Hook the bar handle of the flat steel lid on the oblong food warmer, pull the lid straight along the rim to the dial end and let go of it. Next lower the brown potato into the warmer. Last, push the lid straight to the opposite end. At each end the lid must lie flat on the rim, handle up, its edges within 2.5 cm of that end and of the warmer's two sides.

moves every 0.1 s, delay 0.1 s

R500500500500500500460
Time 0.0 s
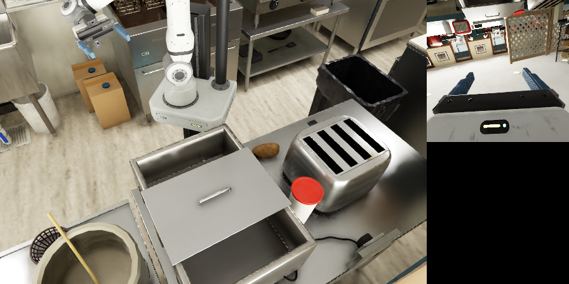C550 R429627448565507425576492565110e475590510

R501501498500500501460
R503502496500499503460
R507504491500498507460
R511507486499497512460
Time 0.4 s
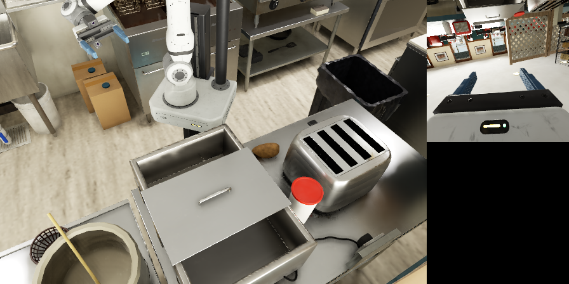C550 R430628447566509425575494566093e475590511

R516511480498496517460
R520515474498494521465
R524517469497492524500
R527519466496489528500
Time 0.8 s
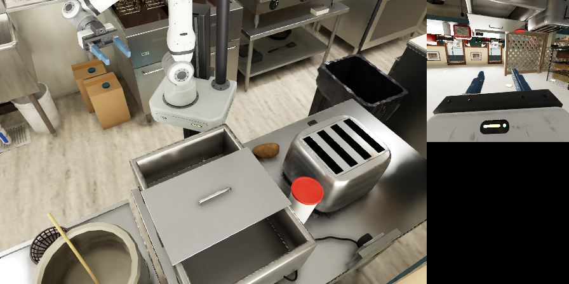C550 R437633438567523429569514571057e478590513

R529520465494487529500
R529520466493485529500
R529520466492484528500
R530519467491483527500
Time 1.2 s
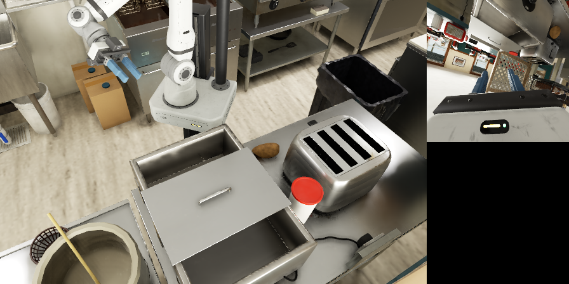C550 R448641424566544439544543579044e479590517

R530518467490482526500
R530518467490481525500
R530518466489481525500
R531517466488480524500
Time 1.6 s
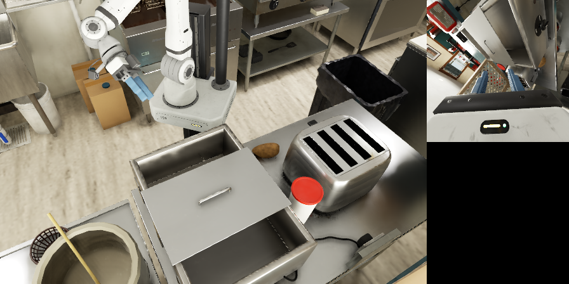C550 R460648411562560449504562578044e474590516

R531517467487480523500
R531517466486479522500
R531517465485479522500
R532517465485479521500
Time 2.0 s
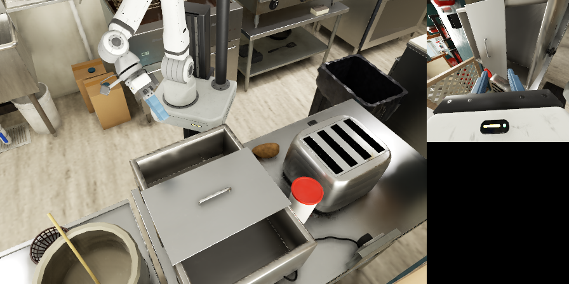C550 R473655397555570454463570561044e469590511

R532517466485479521500
R531517465485479521500
R531517465485479521500
R531517465485479520500
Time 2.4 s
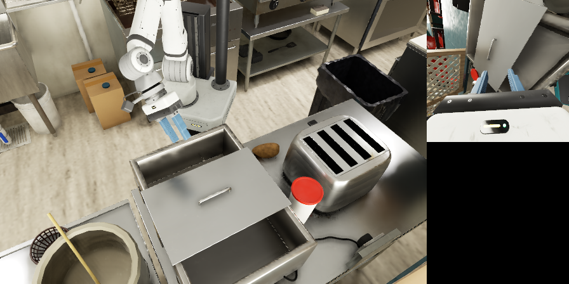C550 R484661385548575454433565535044e468590500

R531518466485478520500
R530518466485478520500
R529519466485478521500
R528520466485479521500
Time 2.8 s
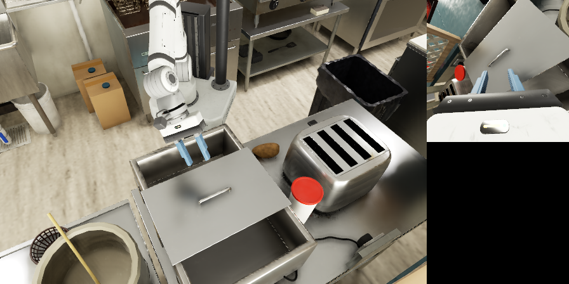C550 R498669370540578451410543495044e469592488

R525520469486480520500
R522519472487481518500
R517516477489484515500
R514513481492487512500
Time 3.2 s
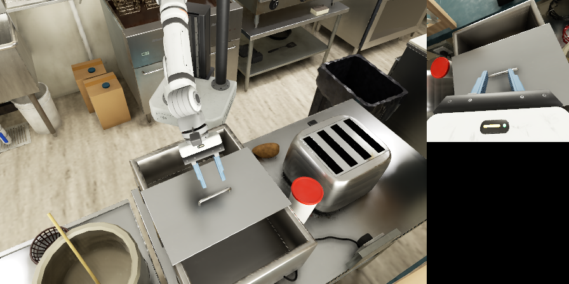C550 R508676358532578447408514464044e474596475

R510509487494491509500
R506506492496494506500
R502503496
R501501499499499501500
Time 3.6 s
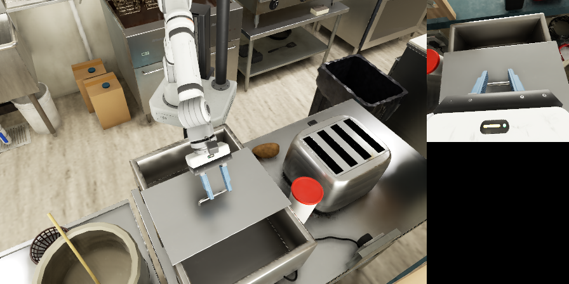C550 R511680353530578444412500453044e477598470

R500500500
hold
hold
R500504498
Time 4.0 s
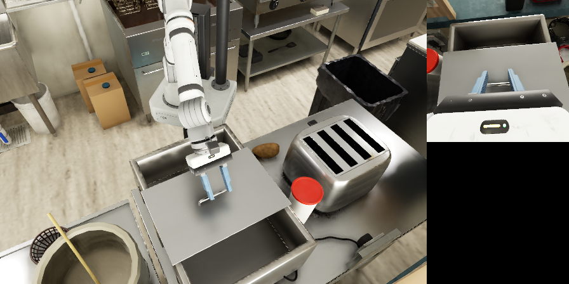C550 R511680353530577444412500453044e477598469

R501508496
R501515493
R501520493
R499519496
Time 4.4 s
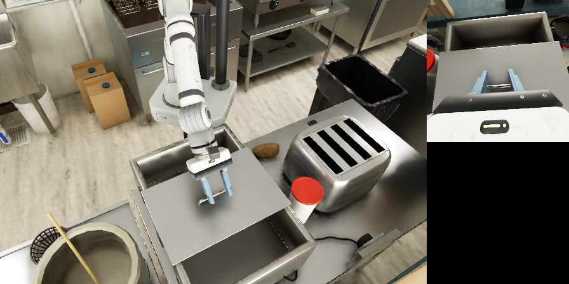C550 R512684351530577444412500453044e477599467

R497515503
R494508511
R491503518
R488500524
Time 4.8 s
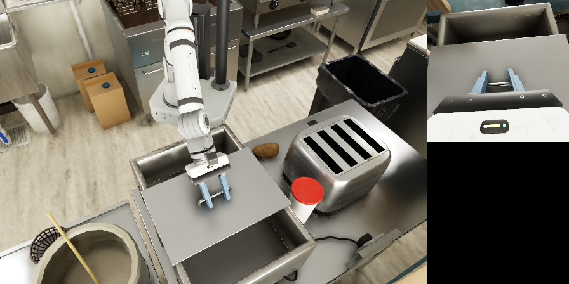C550 R510690353530577444412500453045e477600465

R484500529501500500500
R482500533
R482500534502500501500
R483500534
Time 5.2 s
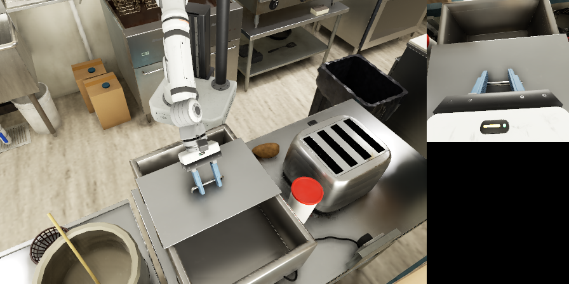C550 R504690364530578444412500453044e475596474

R483500534
R483500533501501500500
R484500530
R488500522501500501500
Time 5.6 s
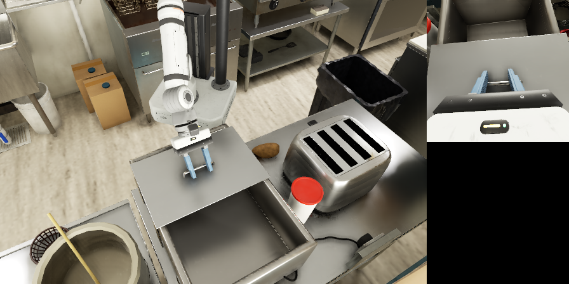C550 R497690378529579445411500454044e472593485

R493500514
R497500506
hold
hold
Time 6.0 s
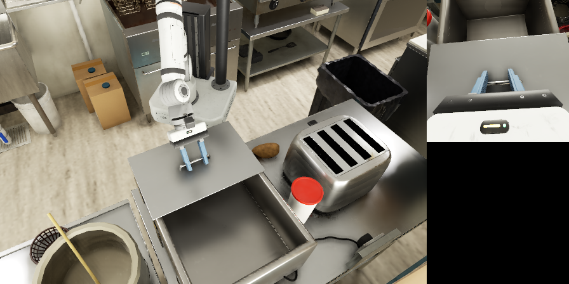C550 R495690383528579446412500453045e470591491

R500497500
R500492500
R503484500500498500500
R508480502499496501540
R517479509498492502540
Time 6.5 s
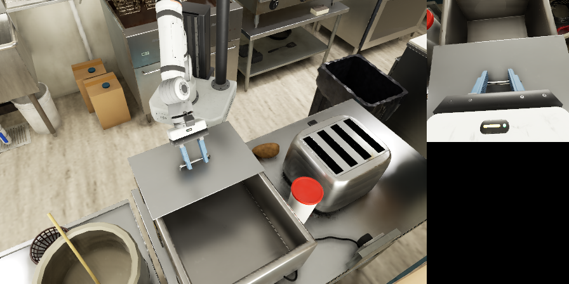C550 R495687383529579446412500453044e470591493

R526482517497488503540
R536488527497483503540
R543493534497481503540
R547498538497480502532
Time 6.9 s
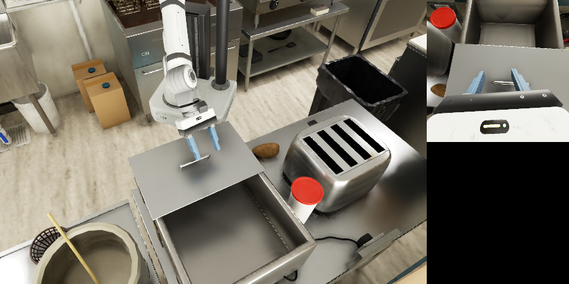C550 R504680389534579448420495440064e470590500

R549500541497481502500
R548503541498481502500
R548506542499481501500
R546511542499482501500
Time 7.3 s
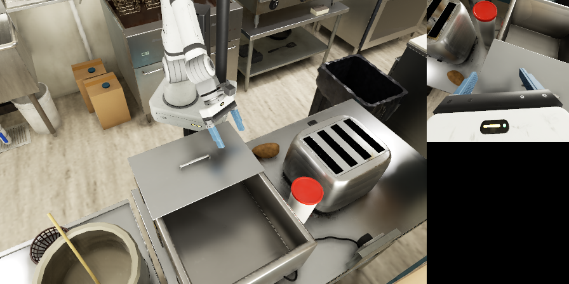C550 R523679405544578455439489421096e469590507

R544516542500483501500
R541523540501485501500
R537531538503486502500
R531540534505488503500
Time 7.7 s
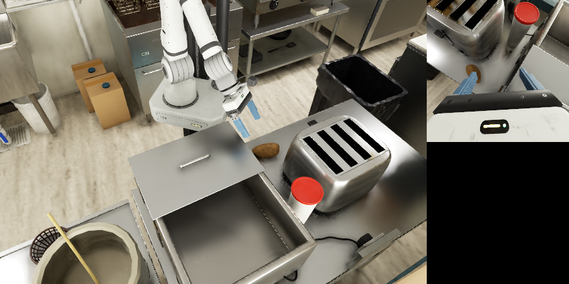C550 R539684419551579464457487411096e470590508

R526546532506490503500
R521551527507492504500
R518554523507492505500
R515551517507493505500
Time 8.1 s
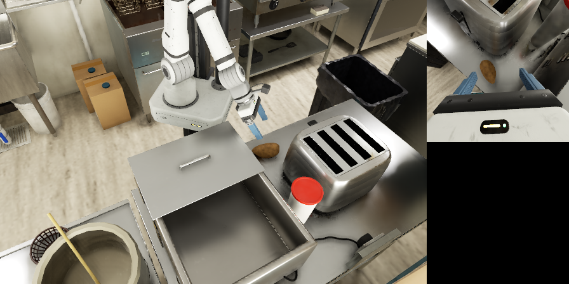C550 R552703434551583479473492404096e478591498

R513545513506494505500
R509532508505495503500
R505520505503497502500
R501509502
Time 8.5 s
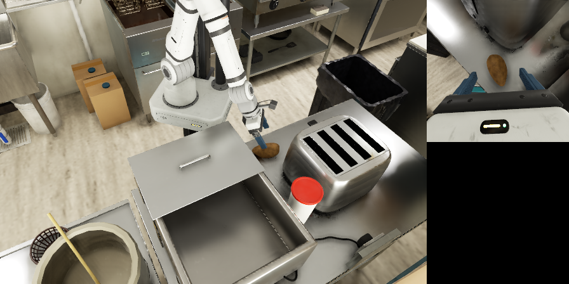C550 R558721439547588490482499402096e492595485

R500503501
hold
hold
hold
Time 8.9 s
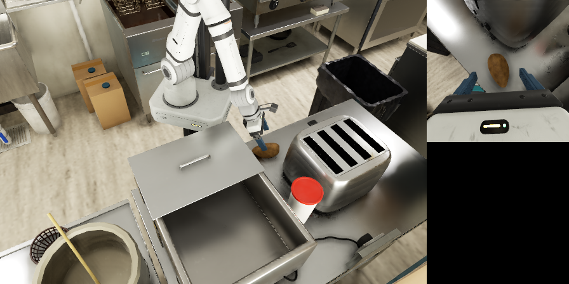C550 R558724440546588492483500402096e494596483

R501504500
R503510500
R506520499500499500500
R508527498
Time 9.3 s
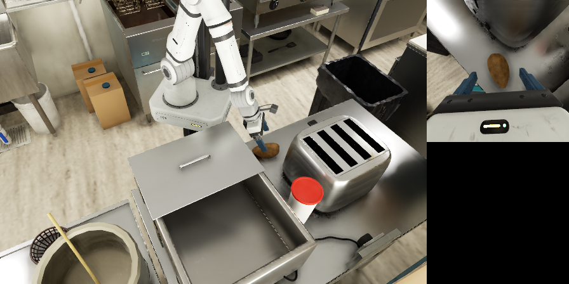C550 R559726440546588492483500402096e495597482

R508530497
R508529498
R507524498
R505518499500500500460
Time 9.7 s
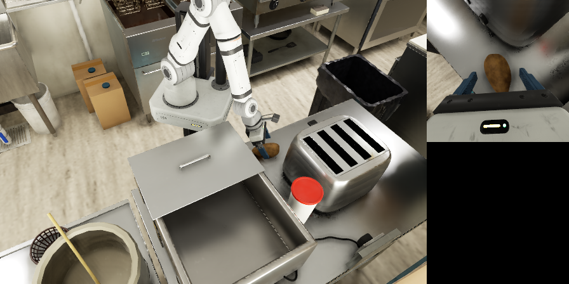C550 R562737439546588492484500401096e504603474

R504511499500500500460
R502507500500500500460
R501503501500500500464
hold
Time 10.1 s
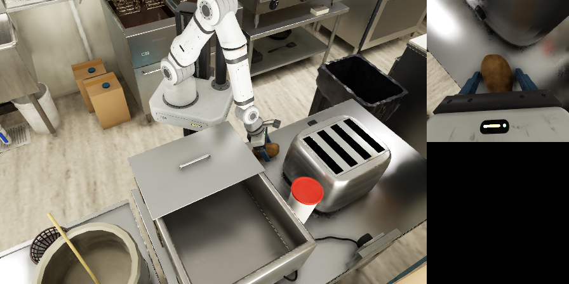C550 R564743438546588492483500401076e509607470

hold
hold
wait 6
R499494500
R499488500
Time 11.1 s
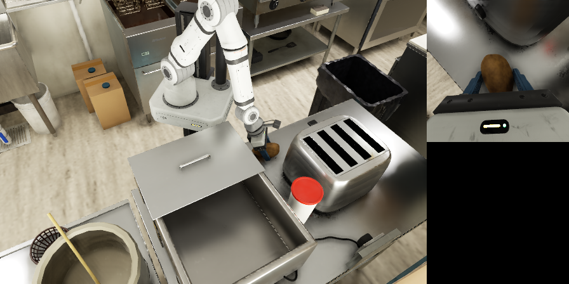C550 R564743439546588492483500401068e509607470

R498477501500501499500
R496466502500503498500
R492453502499504496500
R489446502499505495500
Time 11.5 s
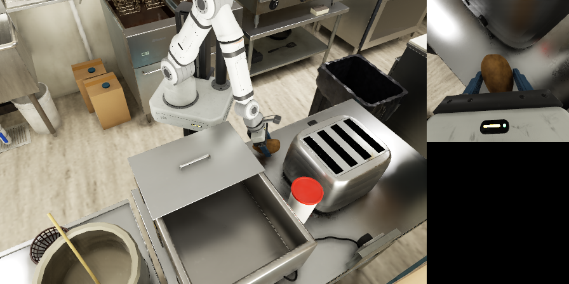C550 R563735439547588492482500402068e503602475

R486442499499504494500
R484443495499503495500
R485444488499502495500
R487445481500501495500
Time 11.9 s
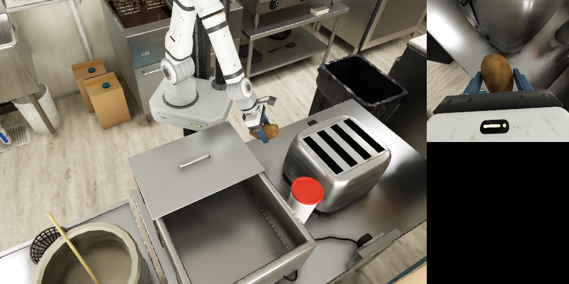C550 R558713439553584488477500403068e486593490

R492448471500500496500
R495453463500500497500
R499459456
R500464451500501499500
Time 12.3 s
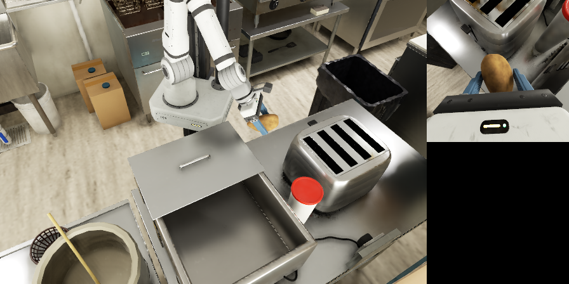C550 R554692429557581487476501403068e477591498

R499471447500501499500
R497477445500501499500
R494483442
R492488441500502500500
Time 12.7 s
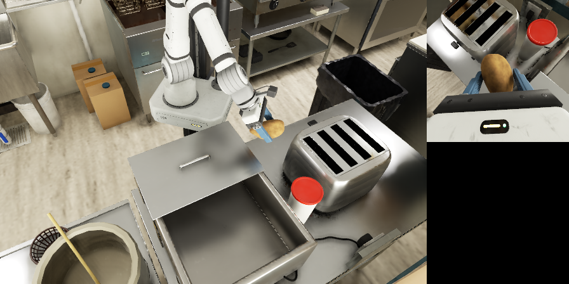C550 R553680408558580487475502403068e479592489

R490494441501502500500
R488498441501502500500
R487503441501502501500
R486507441500502501500
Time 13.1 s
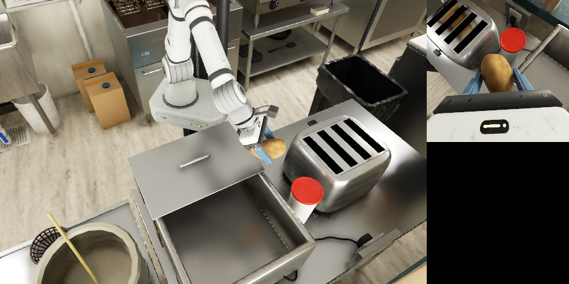C550 R549677385558581487473504404068e483597473

R486512443501502502500
R485516445501503502500
R486518451501503502500
R488518459501502501500
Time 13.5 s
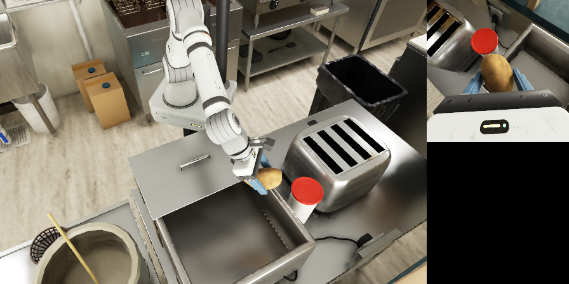C550 R543681361555583487471505405068e485608454

R491514472500502501500
R494509483500501501500
R497503493
hold
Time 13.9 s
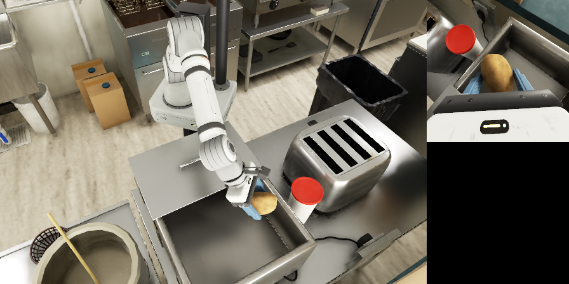C550 R539688348553584487468505405068e486616443

R500499500
hold
hold
hold
R498502496
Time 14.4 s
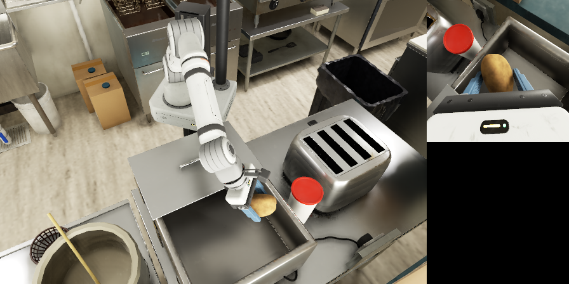C550 R539688348553584487468505405068e486617443

R497507490500501501500
R494516481501502502500
R491524473501503503500
R489531468501503504500
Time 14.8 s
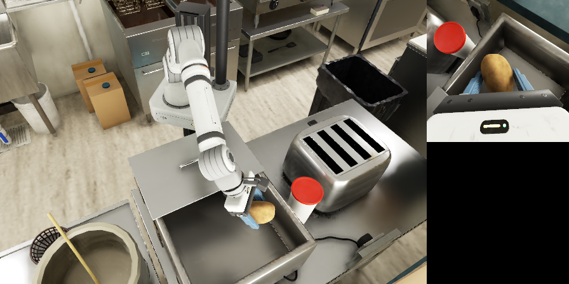C550 R538692342551585487467505406068e486620439

R489534468500504505500
R489537471500505505500
R489539474499507505500
R489540479499508504500
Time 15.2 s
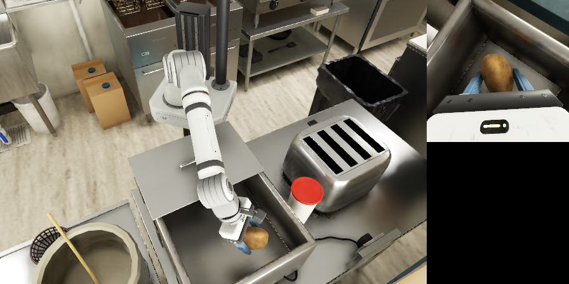C550 R533707330545588485461504408068e487633428

R491539484498508503500
R493534490498506502500
R495528494499505502500
R497519497
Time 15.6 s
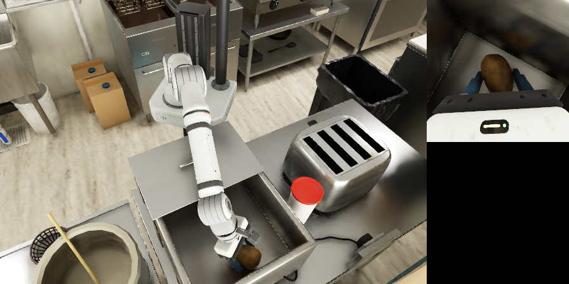C550 R530722324539590479452500412068e488642423

R499514500
R500508501
R500504501
R500502501
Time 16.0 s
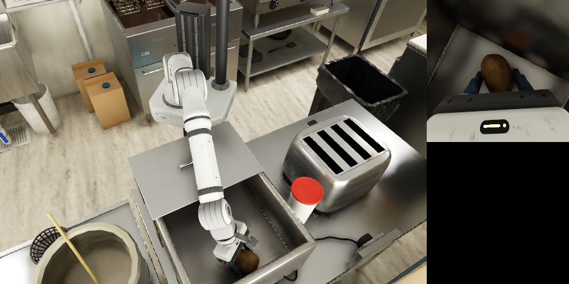C550 R530727323538590478451500413068e488645422

hold
hold
R500503501500500500514
hold
hold
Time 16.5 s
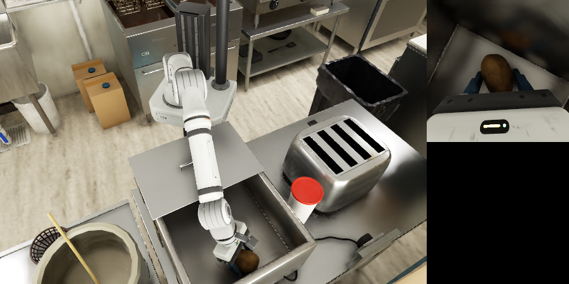C550 R530728323539590478451500413071e488644422

hold
R500497500501500500506
R500493500
R500485500500500500500
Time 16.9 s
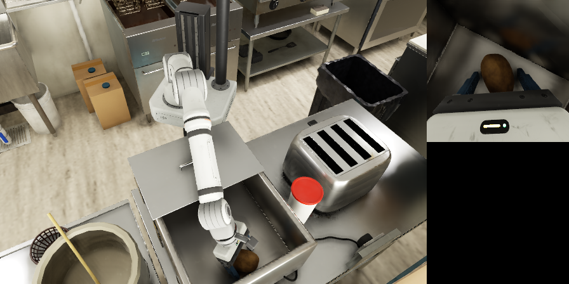C550 R530728323538590478451500413088e488645422

R500476501
R499465503499501499500
R497457505498502498500
R494452511498503496460
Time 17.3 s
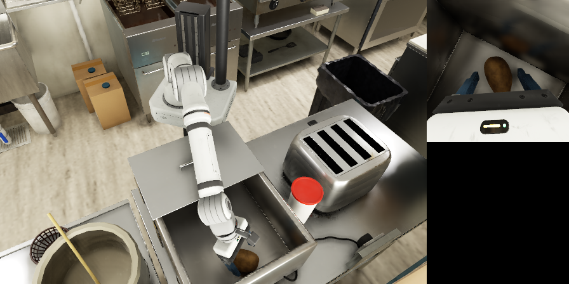C550 R530719324539589478450500413088e488641424

R490452519497505495460
R486456526497507494460
R482460533497509493461
R479466537497510494500
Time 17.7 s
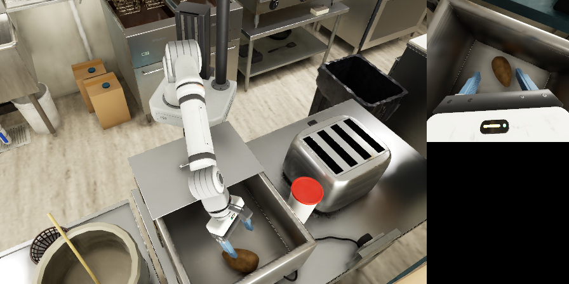C550 R526701330543586471444500417075e484624434

R476471541497511495500
R476475543498511496500
R475478544498511497500
R473480545499511499500
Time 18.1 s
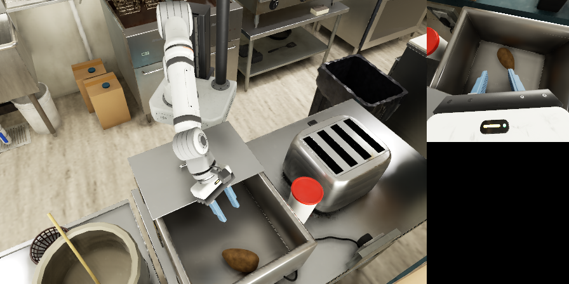C550 R517689346544581461433501426045e477607454

R473483546500510500500
R473485547500510500500
R473488547500510501500
R472490547501510501500
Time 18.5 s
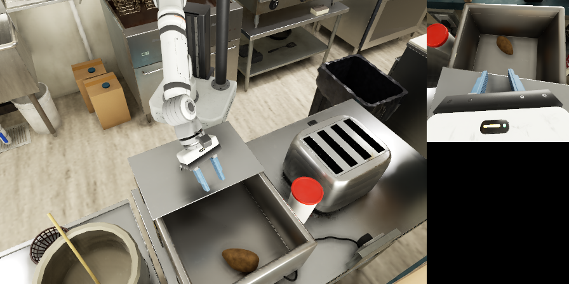C550 R506682365539579454423501437045e473596475

R472493547501509502500
R473496545502509502500
R476500540502508502500
R482502530502506502500
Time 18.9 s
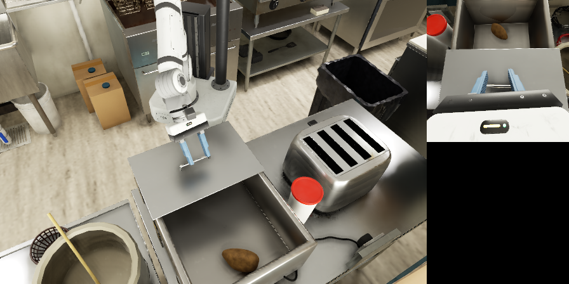C550 R495679383531580449415500448045e470591496

R488503519502504501500
R494502510501503501500
hold
hold
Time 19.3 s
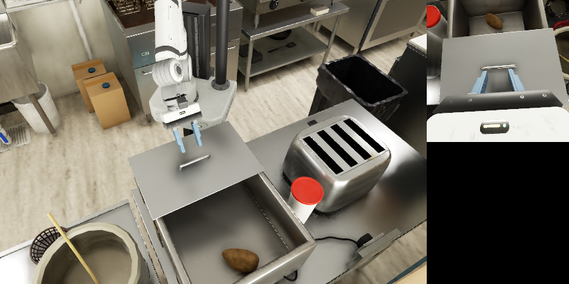C550 R489679393527581449411500454045e469590505

hold
hold
R499500500
hold
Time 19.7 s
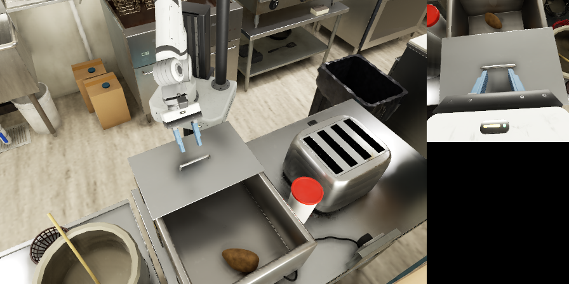C550 R489680393526582448411500454045e469590506

R500503500
R500507501
R499514501
R499522500
R500524497
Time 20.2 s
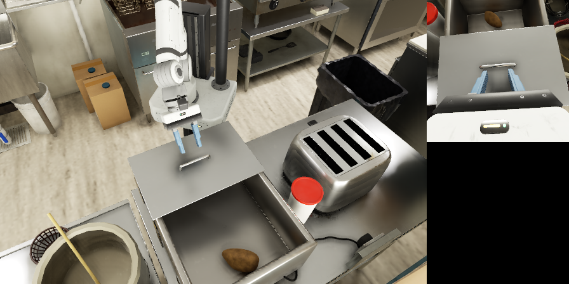C550 R489682393526582448411500454045e469590504

R503519494
R507511487
R511504480
R515501471499500499500
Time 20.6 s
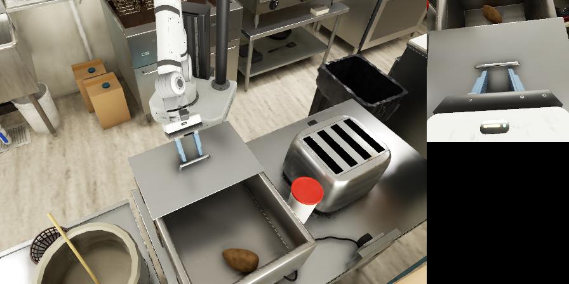C550 R490690391526582449411500454045e469590497

R519500463
R521499459498500499500
R523499458
R522499458
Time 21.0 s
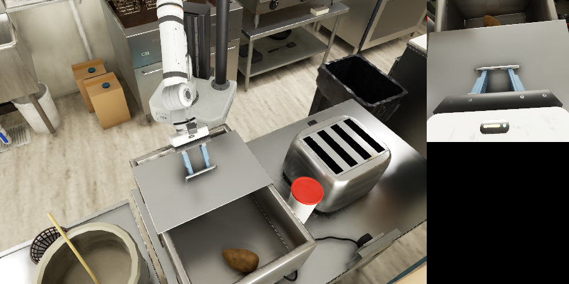C550 R497690377527581448411500454045e472593485

R522499458499500499500
R522499457498500499500
R522499458
R523499458498499499500
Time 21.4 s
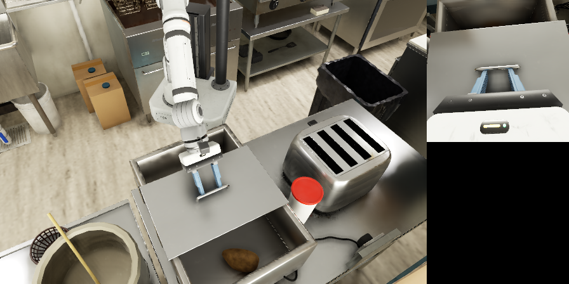C550 R506690360528580447411500454045e476598471

R522499458498500499500
R522499458498500499500
R521499460
R518499467
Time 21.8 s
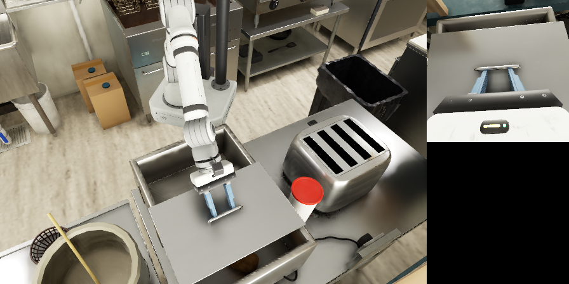C550 R515690343528579445411500454045e480605458

R512500477
R507500487498500499500
hold
R501499499499500500500
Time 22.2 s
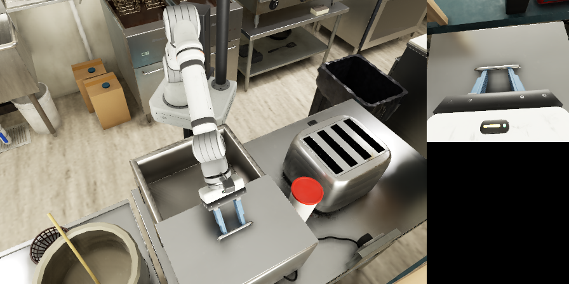C550 R520690333529578445411500454045e483610450

R500499500
hold
hold
R498497503
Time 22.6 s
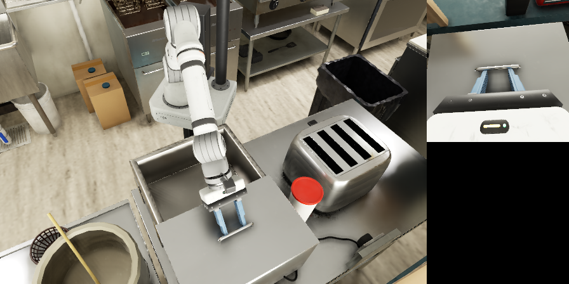C550 R520690333529578444411500454045e483611450

R496494508500500500540
R492484515500500500540
R489475522500500500540
R486464527500500500540
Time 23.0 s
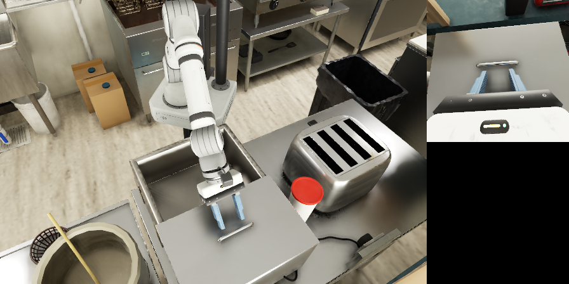C550 R518686337529578444411500454053e482608453

R485458529501500500540
R485456528500500500540
R486459526500500500534
R489469520
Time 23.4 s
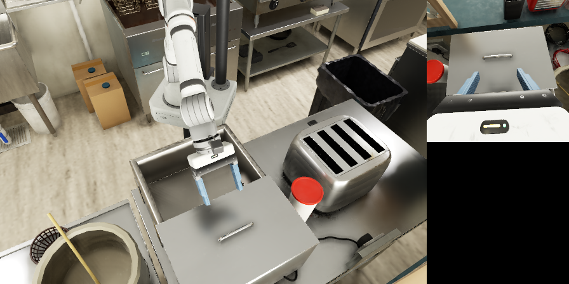C550 R513671347529577444411500454085e478600466

R493480513
R497492505
hold
R500499500
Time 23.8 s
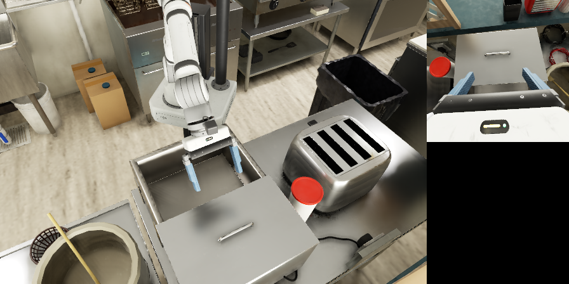C550 R510662353529578444411500454110e476596474

hold
hold
hold
hold
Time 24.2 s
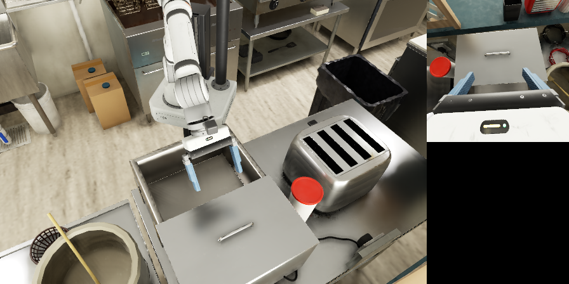C550 R510662353529578444411500454110e476596474

hold
hold
hold
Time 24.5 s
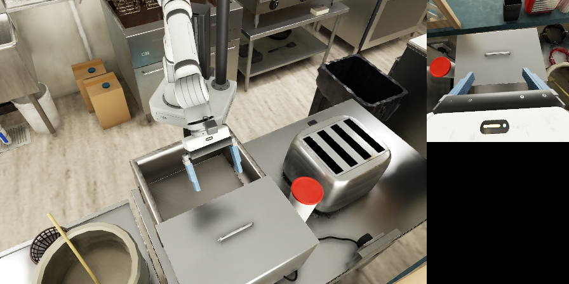C550 R510662353529578444411500454110e476596474

hold
hold
hold
hold
R500500500
done
